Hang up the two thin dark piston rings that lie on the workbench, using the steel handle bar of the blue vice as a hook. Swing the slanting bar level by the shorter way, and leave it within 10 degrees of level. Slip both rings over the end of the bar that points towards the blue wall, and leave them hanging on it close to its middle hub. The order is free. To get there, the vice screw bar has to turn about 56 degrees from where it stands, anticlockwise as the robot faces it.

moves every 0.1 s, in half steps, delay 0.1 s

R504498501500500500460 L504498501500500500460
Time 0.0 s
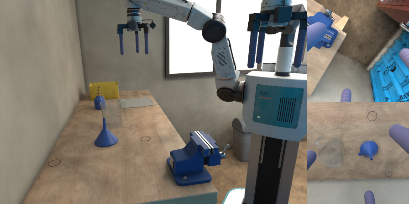C517 R479520509500600500582500442116e570492503 L579523397500600500582500443116e662494437

R504512501500494500460 L503510505498508500460
R504532499500484500460 L502528513496520499460
R503556494502472502460 L501540516496528497478
R504578490502462502460e521502473 L499544518494532497500
R504590490502458500460e520502479 L497548516494534497500
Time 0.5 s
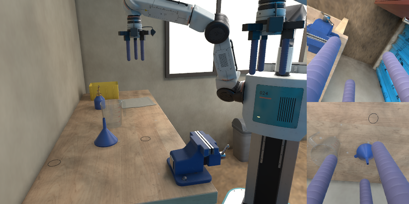C517 R479530509500600500590500456045e573493499 L578530399502600497571497430070e664492438

R503594492502456502482e514512468 L499546520494534499500
R502596490502454502500e509518459 L499546520494536499500
R504598490502452502500e506514468 L499550520494536497500
R504600490502450502500 L497552520494536497500
R502602490502450502500 L496550522494536497500
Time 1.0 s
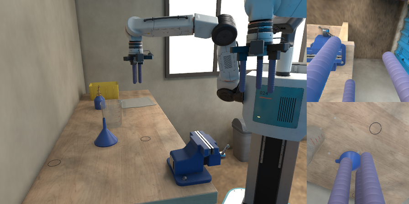C517 R479557506499600501600501499017e577495491 L576544404503600491543491410070e669490439

R502602490502452502500 L498550522494538499500
R504600490502452502500e490520474 L499550520494538499500
R504600489502450502500e487524471 L499550520494536497500
R502602488502450502500e481522478 L497550520494536497500
R502600490502454502500e478520484 L495552519494536497500
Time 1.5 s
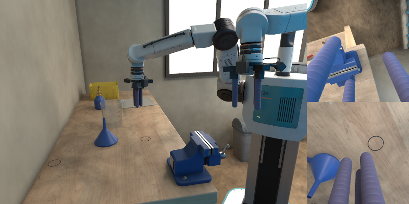C517 R479587503497600501589502545017e576499485 L575559410501599485509485402070e671490438

R502596488502456502500e476522486 L496550522494536497500
R503584482502464502500e478522484 L496552522494536499500
R505568474500478502500e483522483 L496556522494536499500e494512475
R503552470500490502500 L496558522496532497500
R503538470500496502500 L495560517496524497500
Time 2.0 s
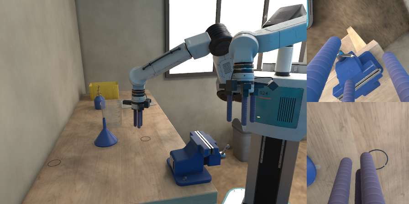C517 R479611498496600501571502571017e570505481 L573574416498598479474480406070e671491433

R502526476 L493558515498514500500
R502512488 L496550513
L498538510
L501518504
hold
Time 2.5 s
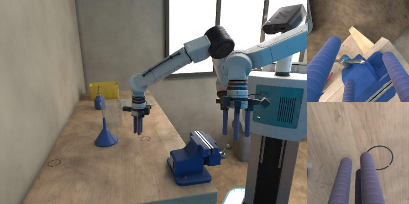C517 R479616493495600501570503571017e569507479 L570588419497598478465479409070e666494432

L504496501
hold
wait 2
R504494501 L504496501
hold
hold
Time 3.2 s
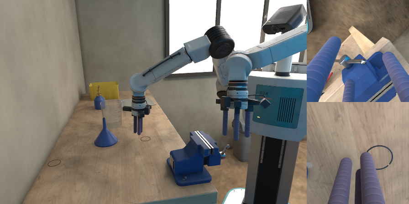C517 R479616493495600501570503571017e569507479 L571588419497598479465479409070e666494432

L504498501
hold
R504498501 L504500501
R506510503500502500500 L503514496
R508526503 L499530492
R506530503500502500500e488518488 L497540485e481518478
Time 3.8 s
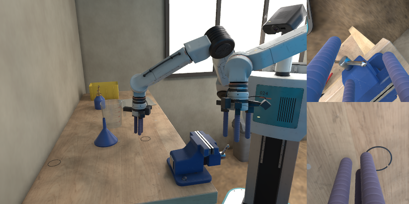C517 R480618494495600501570503571017e569507479 L571590418497598479466479409070e666494431

R504524503 L500540480
R502512500 L505532472
L510522467
R504496501 L510522467
L509526469
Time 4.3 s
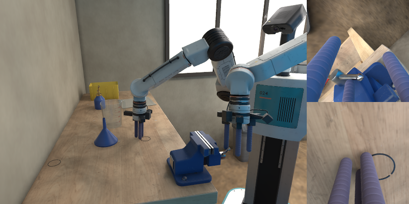C517 R480622494495600501571503570017e567510478 L571599412497598479465479409070e664498426

L509526473
L507524481
L504522487
L504520490
L503512494
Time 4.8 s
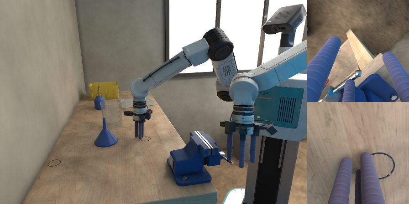C517 R480622494495600501571503570017e567509478 L572606406497598479465479409070e663500423

hold
L503492509
L505480519
L506468534
L507460542e509486516
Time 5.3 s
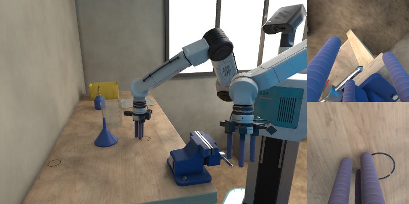C517 R480622494495600501571503570017e567509478 L572605409497598479466479409070e663500424

L506464538
L505474527
L503486515
hold
hold
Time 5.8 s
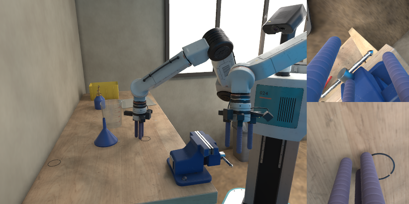C517 R480622494495600501571503570017e567509478 L573598416497598478465479409070e665496428

L504498501
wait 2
R502498500
R502502500
R504506501
R510510500
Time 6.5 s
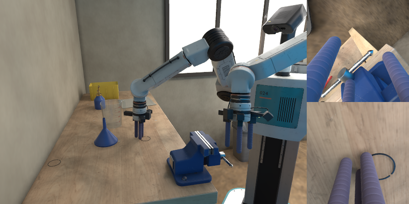C517 R480623494495600501571503570017e567510478 L573598416497598479465479409070e665496428

R521510496
R538508490
R553508487
R564508483
R568506484
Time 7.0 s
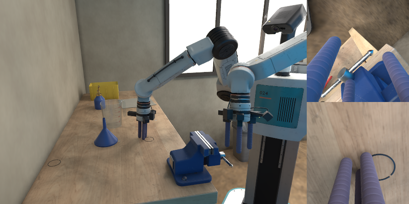C517 R486623492494600501571504570016e572508477 L573598416497598479465479409070e665496428

R566506485
R566506485
R566506483
R568506484e541484507
R568506485e532474524
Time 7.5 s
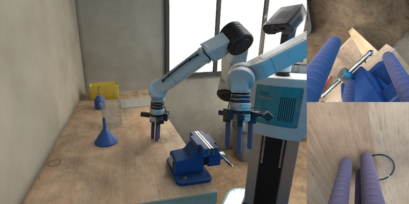C517 R502623488494600501571504570016e587503476 L573598416497598479465479409070e665496428

R566506485e529472530
R566506485e532476526
R564506485e530480524
R559506486e526482523
R502498500500500500500e496502497
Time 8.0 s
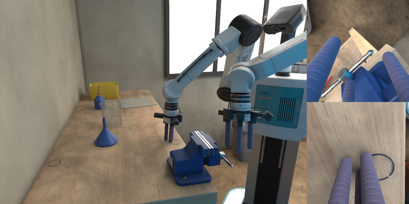C517 R518623483494600501571504570016e597496484 L573598416497598479465479409070e665496428

hold
hold
hold
hold
hold
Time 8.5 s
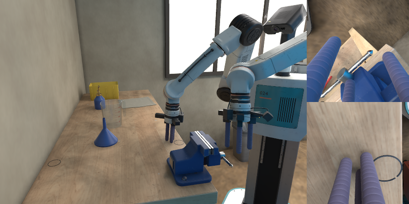C517 R518623483494600501571504570017e597496484 L573598416497598479465479409070e665496428

Le499508484
Le500518464
Le502526454
Le502528452
Le502530452
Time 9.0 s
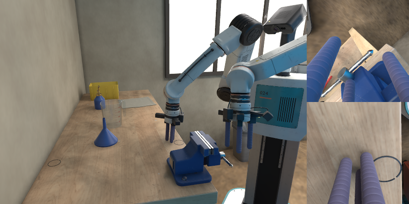C517 R518623483494600501571504570017e597495484 L573598416497598479465479409070e666499422

Le500532453
Le500536455
Le499536457
Le497538457
Le497540459
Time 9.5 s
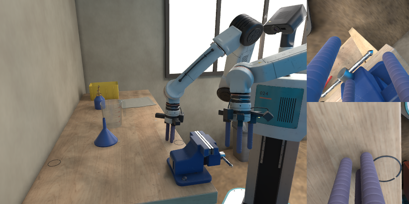C517 R518623483494600501571504570017e598496484 L573598416497598479465479409070e667507410

Le497542461
Le494542462
Le494542464
Le494544466
Le493546468
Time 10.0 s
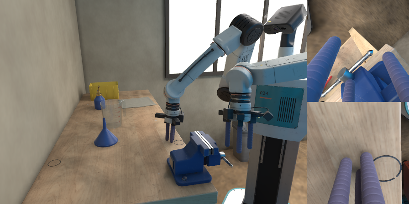C517 R518623483494600501571504570017e597495484 L573598416497598479465479409070e667518400

Le498504498
hold
hold
hold
L502498498
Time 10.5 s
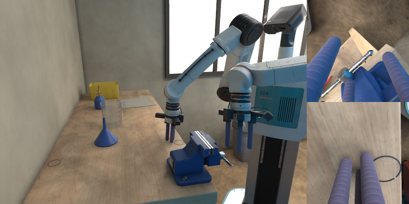C517 R518623483494600501571504570017e597495484 L573598416497598479465479409070e667520398

hold
Re491496506
Re482486523
Re478482535
Re478484535 L502498502
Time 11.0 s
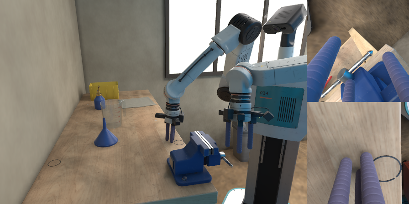C517 R518623483494600501571504570017e596494486 L573598416497598479465479409070e667520398

Re476484534
Re474486534
Re479490529
hold
hold
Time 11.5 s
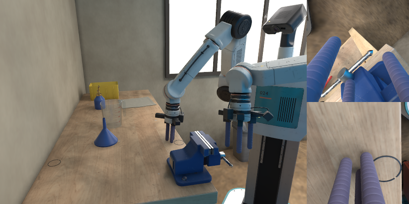C517 R518623483494600501571504570017e590489497 L573598416497598479465479409070e667520398

R504486499500496500500 L498500522501500508500
R505478497500490500500 L491504549503502517500
R505484493500478500500 L484506578503504527500e503504494
R508496489500470500500 L479508598504504533500e501506494
R508500487500466500500 L476514603506504536500e494506499
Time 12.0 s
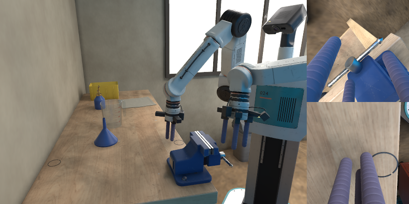C517 R519620482494600500564504576017e591488499 L570599426485597480467476409070e667520398

R508500487502466500500 L473518605508504538500e485506503
R508500487502466500500 L473520607508504538500e476506508
R508502487500470500500 L473524605508504538500e467506514
R505508493500482498500 L472530601506504534500e455508523
R506514499500492500500 L469534594505504527500e442514528
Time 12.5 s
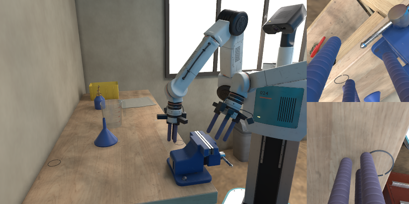C517 R520621478494600499537503593017e589487503 L562605455452587486473470408070e662520401

R512512502 L467542582505502519500e435522533
R520502503 L466550567504502511500e433528537
R530502505 L463554559501502506500e432534539
R533502506 L465552551e434536539
R535502506 L470546541e447532533
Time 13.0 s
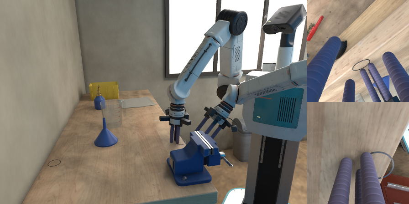C517 R524623479494600499534503594016e590486503 L552617476440579489476469408070e644525412

R533502506 L478534531e463526526
R530502505 L489516516
R526502505500500498500
R516502503
hold
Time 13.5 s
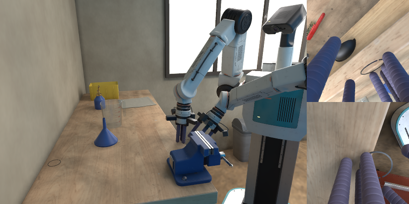C517 R531623480494600499534503594016e595485505 L547625483439579489476469408070e635530418

L502500500
hold
L500500500
R504502503 L490504498
L478510496
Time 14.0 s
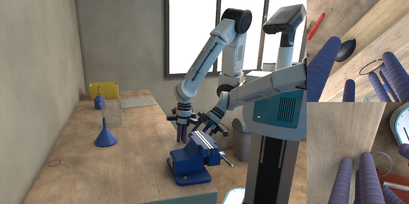C517 R531623480495600499534503594016e595485505 L547625483439579489476469408070e635530418

L476510496
L478506496
L488502498
L496500499
L500498500
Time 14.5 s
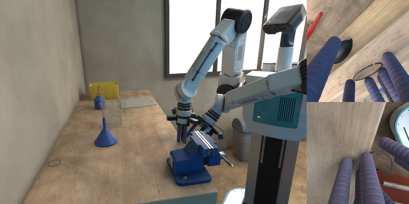C517 R532623480495600499534503594016e595485505 L541628482439579489476469408070e633533419

hold
L502498500500500500487
hold
hold
R502502500
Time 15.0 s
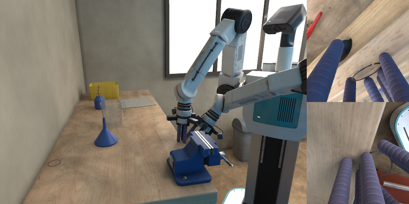C517 R532623480495600499534503594016e595485505 L541628481439579489476469408059e632533419

hold
hold
R498482500
R488466498500500502500 L506496501
R455468488499500508500 L516482503
R425480479498500512500 L528468501e518480491
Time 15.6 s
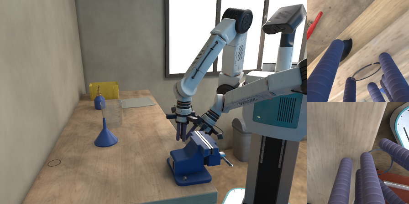C517 R530619480495600499534503594017e597484507 L541628482439579489476469408059e633533419

R406488471497500516500 L537458486492500497500e526468490
R398492470497500518500 L542452467483502493500e533456496
R397492472497500518500 L544448449473504489500e539448499
R397490472497500518500 L544448437468506488500
R395488471497500518500e451526469 L543448430466506486500
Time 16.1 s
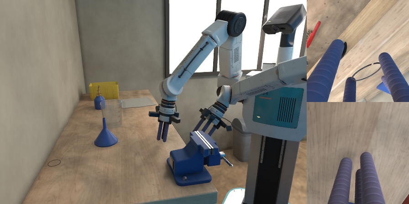C517 R505616472482598497533509594017e586488500 L550617475443580481473460413059e641523417

R395490471497500520500e453528469 L539452428466504486500
R397490472497500520500e452530473 L535460429466504486500
R397490472495500519500e450532475 L531466430466504486500
R397490472495498517500e450536475 L526474432466504486500
R395488471497498518500e447538476 L522480431466504486500
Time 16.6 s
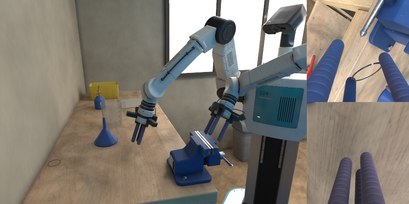C517 R475614464467594494531517594017e572496493 L560605456451577459462439431059e652510419

R398488470497500520500 L520482430466504486500
R398488470497500520500 L520482430464504487500e508484514
R397488472497500520500 L522482433466504488500e506488511
R397488472495500519500 L520482430466504488500e507490507
R398488470495500519500 L521484427466504488500e507492505
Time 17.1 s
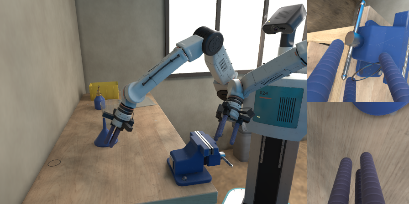C517 R446612456453588491527524593017e558507488 L566600437457566438450426455059e655505422

R397488472497498520500 L520488422466504486500e506496501
R398488470497498520500 L520492412466506486500e505500493
R397488472497500518500 L521496404468506488500e507506485
R403490473495500517500 L519506404471504491500e502512478
R413496475495500515500 L516514409473504491500e494520477
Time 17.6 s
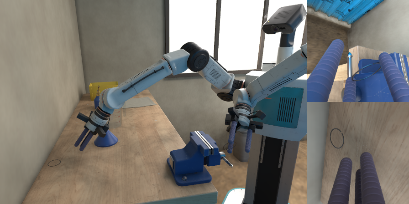C517 R417610448440579489522530593017e543524484 L570598413461549422439423483059e659504421

R429510479498500512500 L509532437481502493500e478526484
R444524484499498508500 L504552466489500496500e463534493
R459530489497498506500 L500554488e458534499
R473528493497500504500 L500544500e466530498
R489514496 L504524503
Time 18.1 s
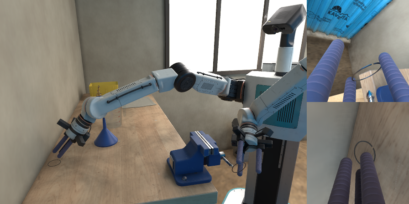C517 R398615443434574487519533592017e530545485 L572609398462539416434425495059e653511418

L504508503
hold
hold
R502506498501500496500 L499498518
R502514498501500494500 L495498538
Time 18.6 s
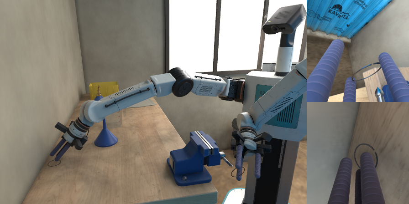C517 R396617442433573487519534592017e529549486 L572612398462538416434425495059e650513418

R502516502501500496500 L493498550
R504510503 L495498554
R506502501 L497498554e474504530
L497500550500500500500e475508524
L497504540e478514512
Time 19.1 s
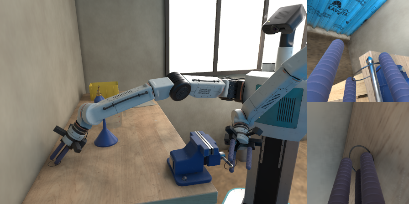C517 R395621442436575487520533592016e527554487 L570612411462539416434425495059e644512427

L497508528e480520500
L498510522e483522493
R506498501 L499510518e485522493
L502506511e489516494
L503500505
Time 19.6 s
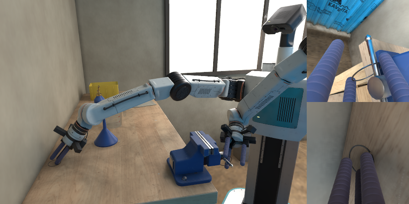C517 R396621441436575487520533592016e527554486 L568615419462539416434425495059e639516429

hold
L502498500
L502498500500500500511
hold
hold
hold
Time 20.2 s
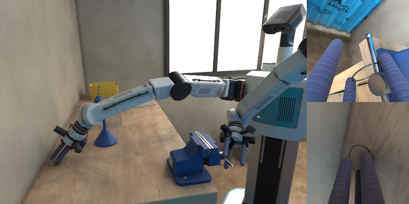C517 R396621441436575487520533592016e527554486 L568615420462539416434425496068e639516428

hold
hold
L504496503
L511490516
L518482534
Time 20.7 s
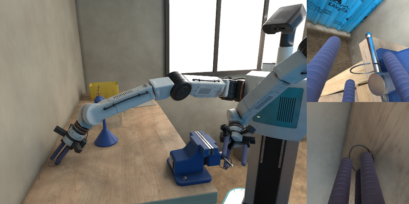C517 R396621441436575487520533592016e527554486 L568615420462539416434425496070e639516429

L524474549504500503500e507482519
L527470554508498503500e513490498
L525470543515498505500e520500467
L519472528519496507500e526498458
L512482512513496506500e517500475
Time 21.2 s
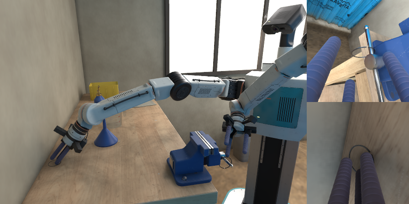C517 R396621442436575487520533592016e527554486 L574608432461543418436424490070e642511429

hold
hold
hold
hold
R504500501 L504498501
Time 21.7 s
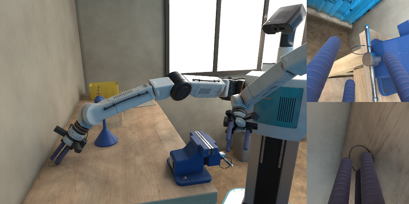C517 R396621441436575487520533592016e527554486 L575606434461547420438423485070e645511427

R504502501
R506502503500500498500
R513504504501500494500
R529508507502500488500
R543510510503500482500
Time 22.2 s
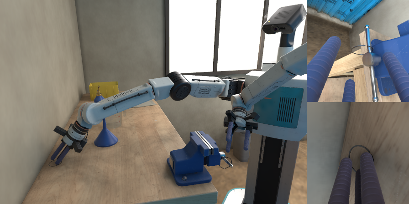C517 R397621442438577487521532592016e527554487 L575606434461547420438423485070e645511427

R553514511504500478500
R557518512504500476500
R559520512506500475500
R560522515506500475500
R560524515506500475500
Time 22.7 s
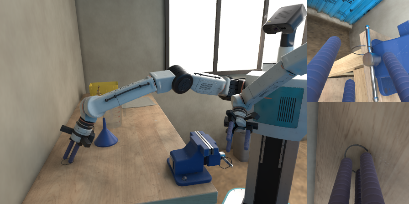C517 R410622444455589490526524594016e528547488 L576606434461546420438423485070e645511427

R560524517506500475500
R560524517505500474500
R562522515505500474500
R564520517506500475500
R562514515506500475500
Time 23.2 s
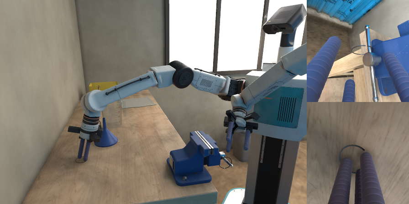C517 R425622447475597494530513594016e529542490 L575606434461546420438423485070e645511427

R556512514506500477500
R549508513506500479500
R537506511503500484500 L502498500
R521504506501500492500
hold
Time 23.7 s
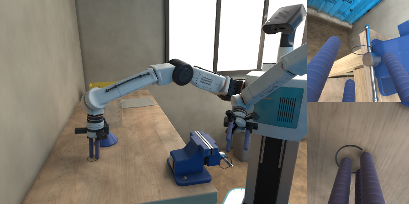C517 R436623449492600498532504595016e529539491 L575606434461547420438423485070e645511427

R508502503500500498500
R506502503
hold
R504496501
R502486500
R496476499499500504500
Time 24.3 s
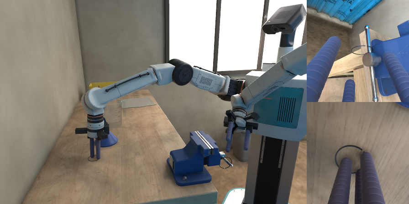C517 R437623450493600498532504595016e529539491 L575606434461547420438423485070e645511427

R474478495497500518500
R455488490495500530500
R455498490495500530500
R465504492496498524500
R480510497
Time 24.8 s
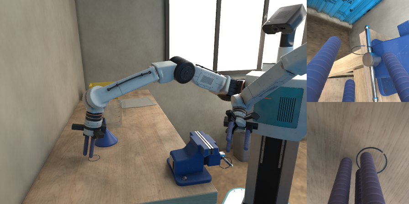C517 R428620448477597495530512595017e531536490 L575606434461547420438423485070e645511427

R496514499499500506500
R502510500
hold
R504500501
hold
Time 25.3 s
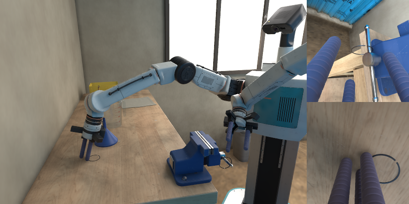C517 R425622447471596494529515595016e532536489 L575606434461547420438423485070e645511427

hold
R504502501
R504504501
R508506501500500498500
R516508503
R533508506501500494500
R551510511501500492500
R559510512501500492500
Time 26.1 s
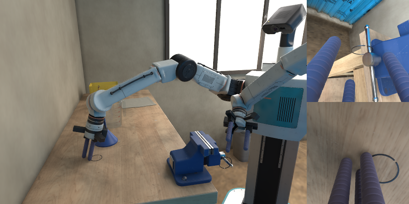C517 R429622448473596494529514595016e533534489 L575606434461547420438423485070e645511427

R562512515502500490500
R562514515502500490500
R565512513502500490500
R567512514504500489500
R569510514504500487500
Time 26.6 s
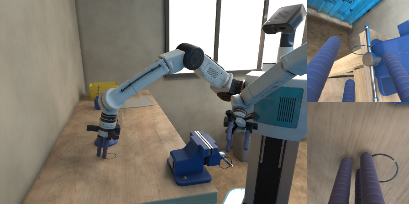C517 R444622451478597495530511595016e540521490 L575606434461547420438423485070e645511427

R567510514502502488500
R565510513502502490500
R567510514502500490500
R565508513502500488500
R564506515502500488500
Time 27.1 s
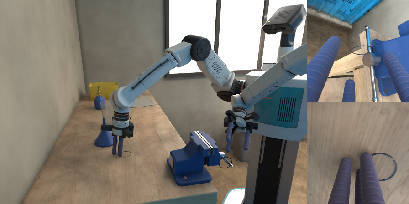C517 R460623454486599497531507595016e547513492 L575606434461547420438423485070e645511427

R563506513502500490500
R561504513502500490500
R553504511502500490500
R535502508
R521502506
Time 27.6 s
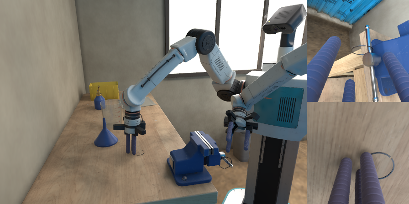C517 R474623457494600498531504595016e553506495 L575606434461547420438423485070e645511427

hold
hold
hold
R508502501
R512504502
R524506504
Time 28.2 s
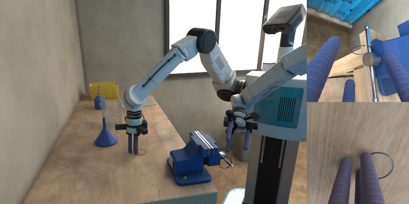C517 R476623458494600498531503595016e554505495 L575606434461547420438423485070e645511427

R539506509
R553506511
R561504513
R563506511
R563506511
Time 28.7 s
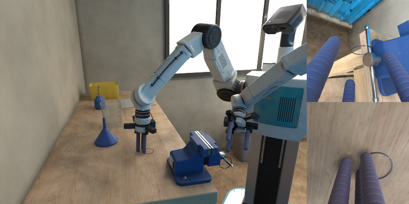C517 R486623460494600498531503595016e561500497 L575606434461547420438423485070e645511427

R563506513
R563506513
R563504513
R565504513
R563504511
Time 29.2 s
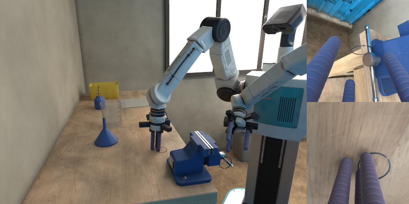C517 R502623463494600499531503595016e571493499 L575606434461547420438423485070e645511427

R563504513
R563504513500500498500
R561504511
R559504512
R555504512
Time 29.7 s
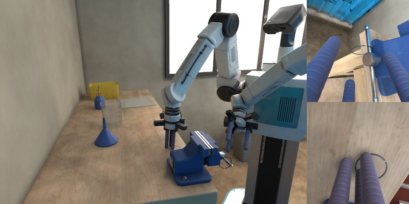C517 R518623466494600499531503595016e581489502 L575606434461547420438423485070e645511427

R543504508
R530504505
R516504503
hold
hold
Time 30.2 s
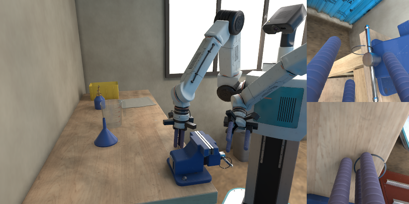C517 R527623468494600499531503595016e587486504 L575606434461547420438423485070e645511427

L500498514511498504500
L497496526523496508500
R502494498 L496494532529496511500
R500486498 L494494535532496514500e517514458
R491488492500504500500 L494496535534494514500e516520454
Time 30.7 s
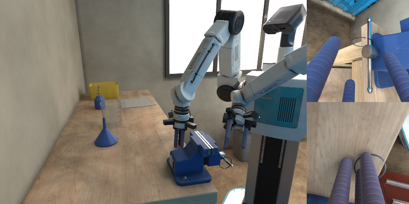C517 R527623468495600499531502595017e587486504 L574606438460555427443423473070e647511423

R486498489500506500500 L492498535534494514500e516522456
R489508492 L488500532534496514500
R498512498 L485502530534496514500
R514508502 L485502528534494512500
R528504505 L485502526534494512500e510538453
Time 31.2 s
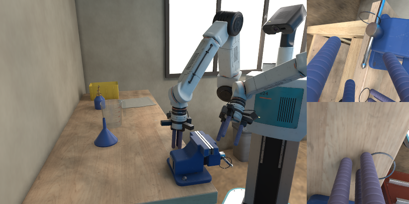C517 R524623466495600499534502594017e585487503 L571606448455571445455429445070e651517412

R537504507 L484504524534496514500e511544451
R539506507 L484504524534496514500e512544455
R535506506 L483502525534496514500e514546458
R529506507 L481502527534496514500e513548460
R519506505 L479506527534496514500e509550463
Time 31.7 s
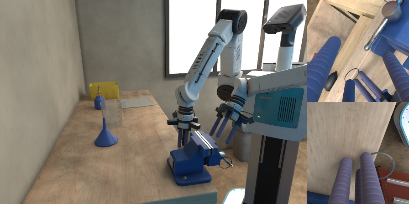C517 R532623467494600499534503594016e590486504 L566607455448579467467446423070e654527401

L477510528532494514500e502554468
L469526535529496511500e485560479
L462542540525498510500e473562489
L461554540515498507500e459556505
L463560536e450548520
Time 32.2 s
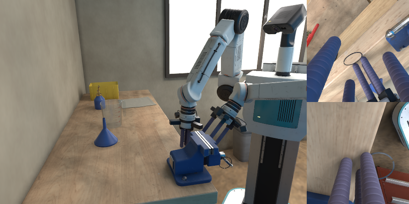C517 R534623468495600499534503594016e592485505 L557613463440579488475467409070e652541395

L470552531e458538519
L480538523
L490518512
hold
hold
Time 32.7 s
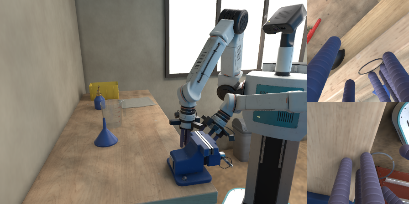C517 R534623468495600499534503594016e591485505 L549625470440579489476469408070e642549400

L490506496
L481512495
L478510496
L480506497
L488502498
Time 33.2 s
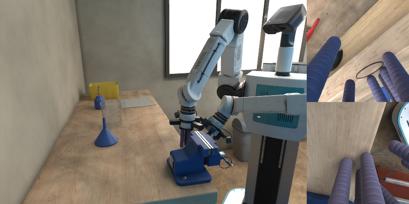C517 R534623468495600499534503594016e591485505 L546627470440579489476469408070e640551400

L496500499
L500498500
hold
hold
L502498500500500500486
hold
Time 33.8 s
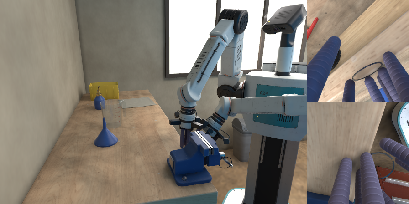C517 R534623468495600499534503594016e591485505 L544628469440579489476469408070e639552401

hold
hold
hold
hold
R502488502
R493468503 L506496501
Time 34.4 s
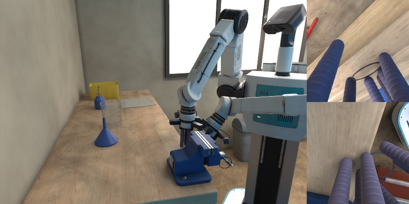C517 R534623468495600499534502594016e591485505 L544628469440579489476469408059e639552401

R475450506e507494516 L516484503
R455444512500502500540e497494516 L528468503e516484491
R440440518500502500540e484496520 L536456492490502498500e519466495
R433438523500500500540e478498521 L540450481481504493500e520446503
R430440526500500500540e474498520 L538448470473504489500e518436511
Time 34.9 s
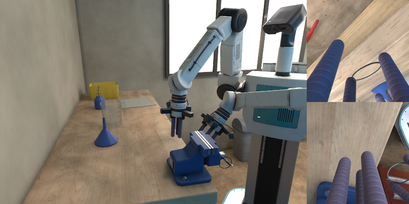C517 R522609471495600499535503594031e592484511 L550621468440579486475465410059e642547400

R430440530500500502540e473500518 L537448462470504489500e517434517
R432442531502500502540 L534450455466504486500e519436520
R438446528502500500540 L533454453466504486500e519440522
R454458520500500500527 L529462448466504486500e517450519
R469472515 L526468446466504486500e515458517
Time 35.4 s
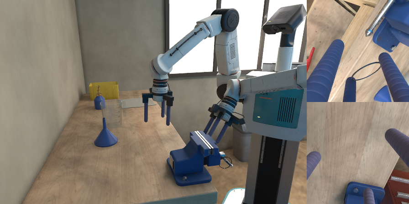C517 R503593478496600499534503594109e585483517 L559607457448578465465444425059e648529404

R486486508 L525474441466504486500e513466517
R498494502 L523478439466504486500e512470514
L521480441466506486500e508476514
L519482440466506488500e508478514
L519484438466504488500e508480512
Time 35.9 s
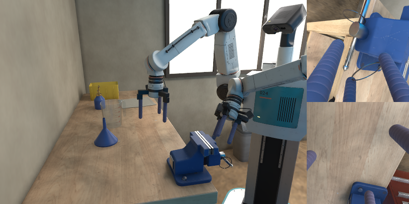C517 R500591480495600499534503594116e583483518 L564601441456570444453429448059e652520408

L519482436466504488500e509484508
L518484432466504488500e510488504
L519488426466504488500e511494498
L519492416468504486500e515500486
L518496408468504488500e518506479
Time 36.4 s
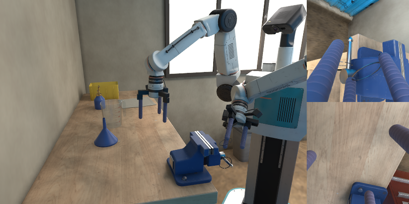C517 R500591480495600499534503594116e583484518 L569598421460554426442423475059e656516409

L519506406470504489500e517516473
L516518409473504489500e513524470
L509536437481504495500e496528479
L504552466488502498500e476532488
L500554490e468532496
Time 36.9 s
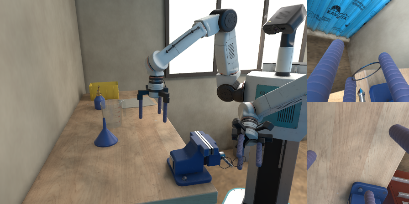C517 R500591480495600499534503594116e583484518 L572604399461539416434425495059e659520403

L498544502e474528497
L501524504
hold
hold
hold
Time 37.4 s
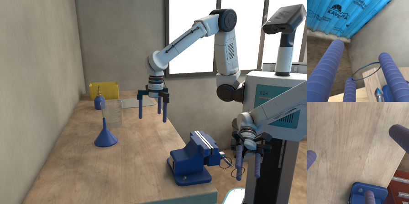C517 R500591480495600499534503594116e583483518 L572612398462538416434425496059e654525402

L499498520
L495498538
L495498550
L495498554e468498531
L495500554e468500531
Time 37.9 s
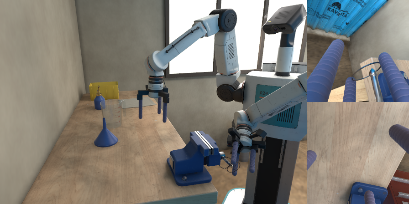C517 R500591480495600499534503594116e583483518 L570612407461538416434425496059e649524407

L495502550e468498533
L497502540e473500528
L499506530
L500510522
L501508518
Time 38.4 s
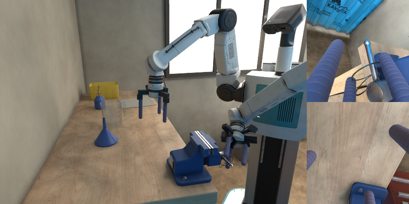C517 R500591480495600499534503594116e583483518 L569613418462538416434425496059e641523416

L500504510
L501500504
hold
hold
L502498500500500500511
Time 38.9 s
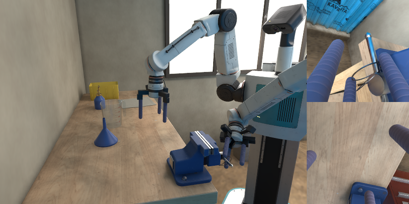C517 R500591480495600499534503594116e583483518 L568615420462538416434425496059e639523418

hold
hold
hold
hold
hold
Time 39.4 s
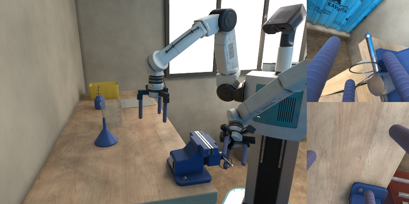C517 R500591480495600499534503594116e583483518 L568615420462538416434425496070e639523418

L504498501
L508492512
L514486525
L520478538e500484520
L525470545e502478525
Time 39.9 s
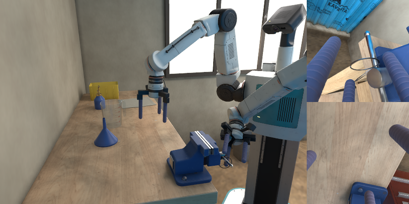C517 R500591480495600499534503594116e583483518 L570613424461538416434425496070e639521421

L524454537e515466521
L522436526500500500540e531460509
L516424515508498503540e547464486
L509416506515496505540e557470465
L500420500523494508532e559482454
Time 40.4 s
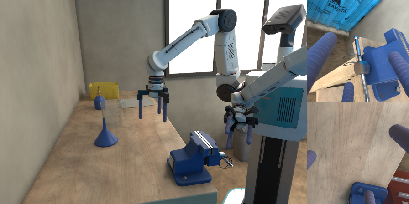C517 R500591480495600499534503594116e583484518 L575597432461541417435424493097e646512424

L494428501527494511500e555494451
L494442501523496510500e544502459
L496458501517498507500
L498476500510498504500
hold
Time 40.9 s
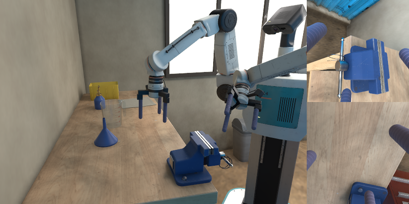C517 R500591480495600499534503594116e583484518 L573581432460554426442423475116e660509413

L502498500500500502500
hold
hold
hold
hold
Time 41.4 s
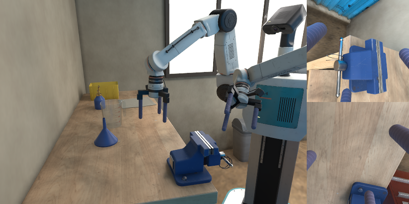C517 R500591480495600499534503594116e583484518 L573581431460554426442423474116e661509412

hold
hold
hold
hold
hold
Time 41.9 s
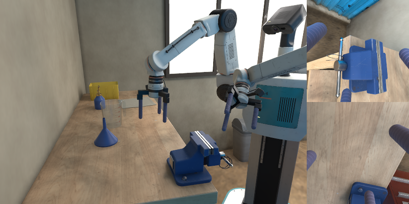C517 R500591480495600499534503594116e583484518 L573581431460554426442422475116e660509413

done
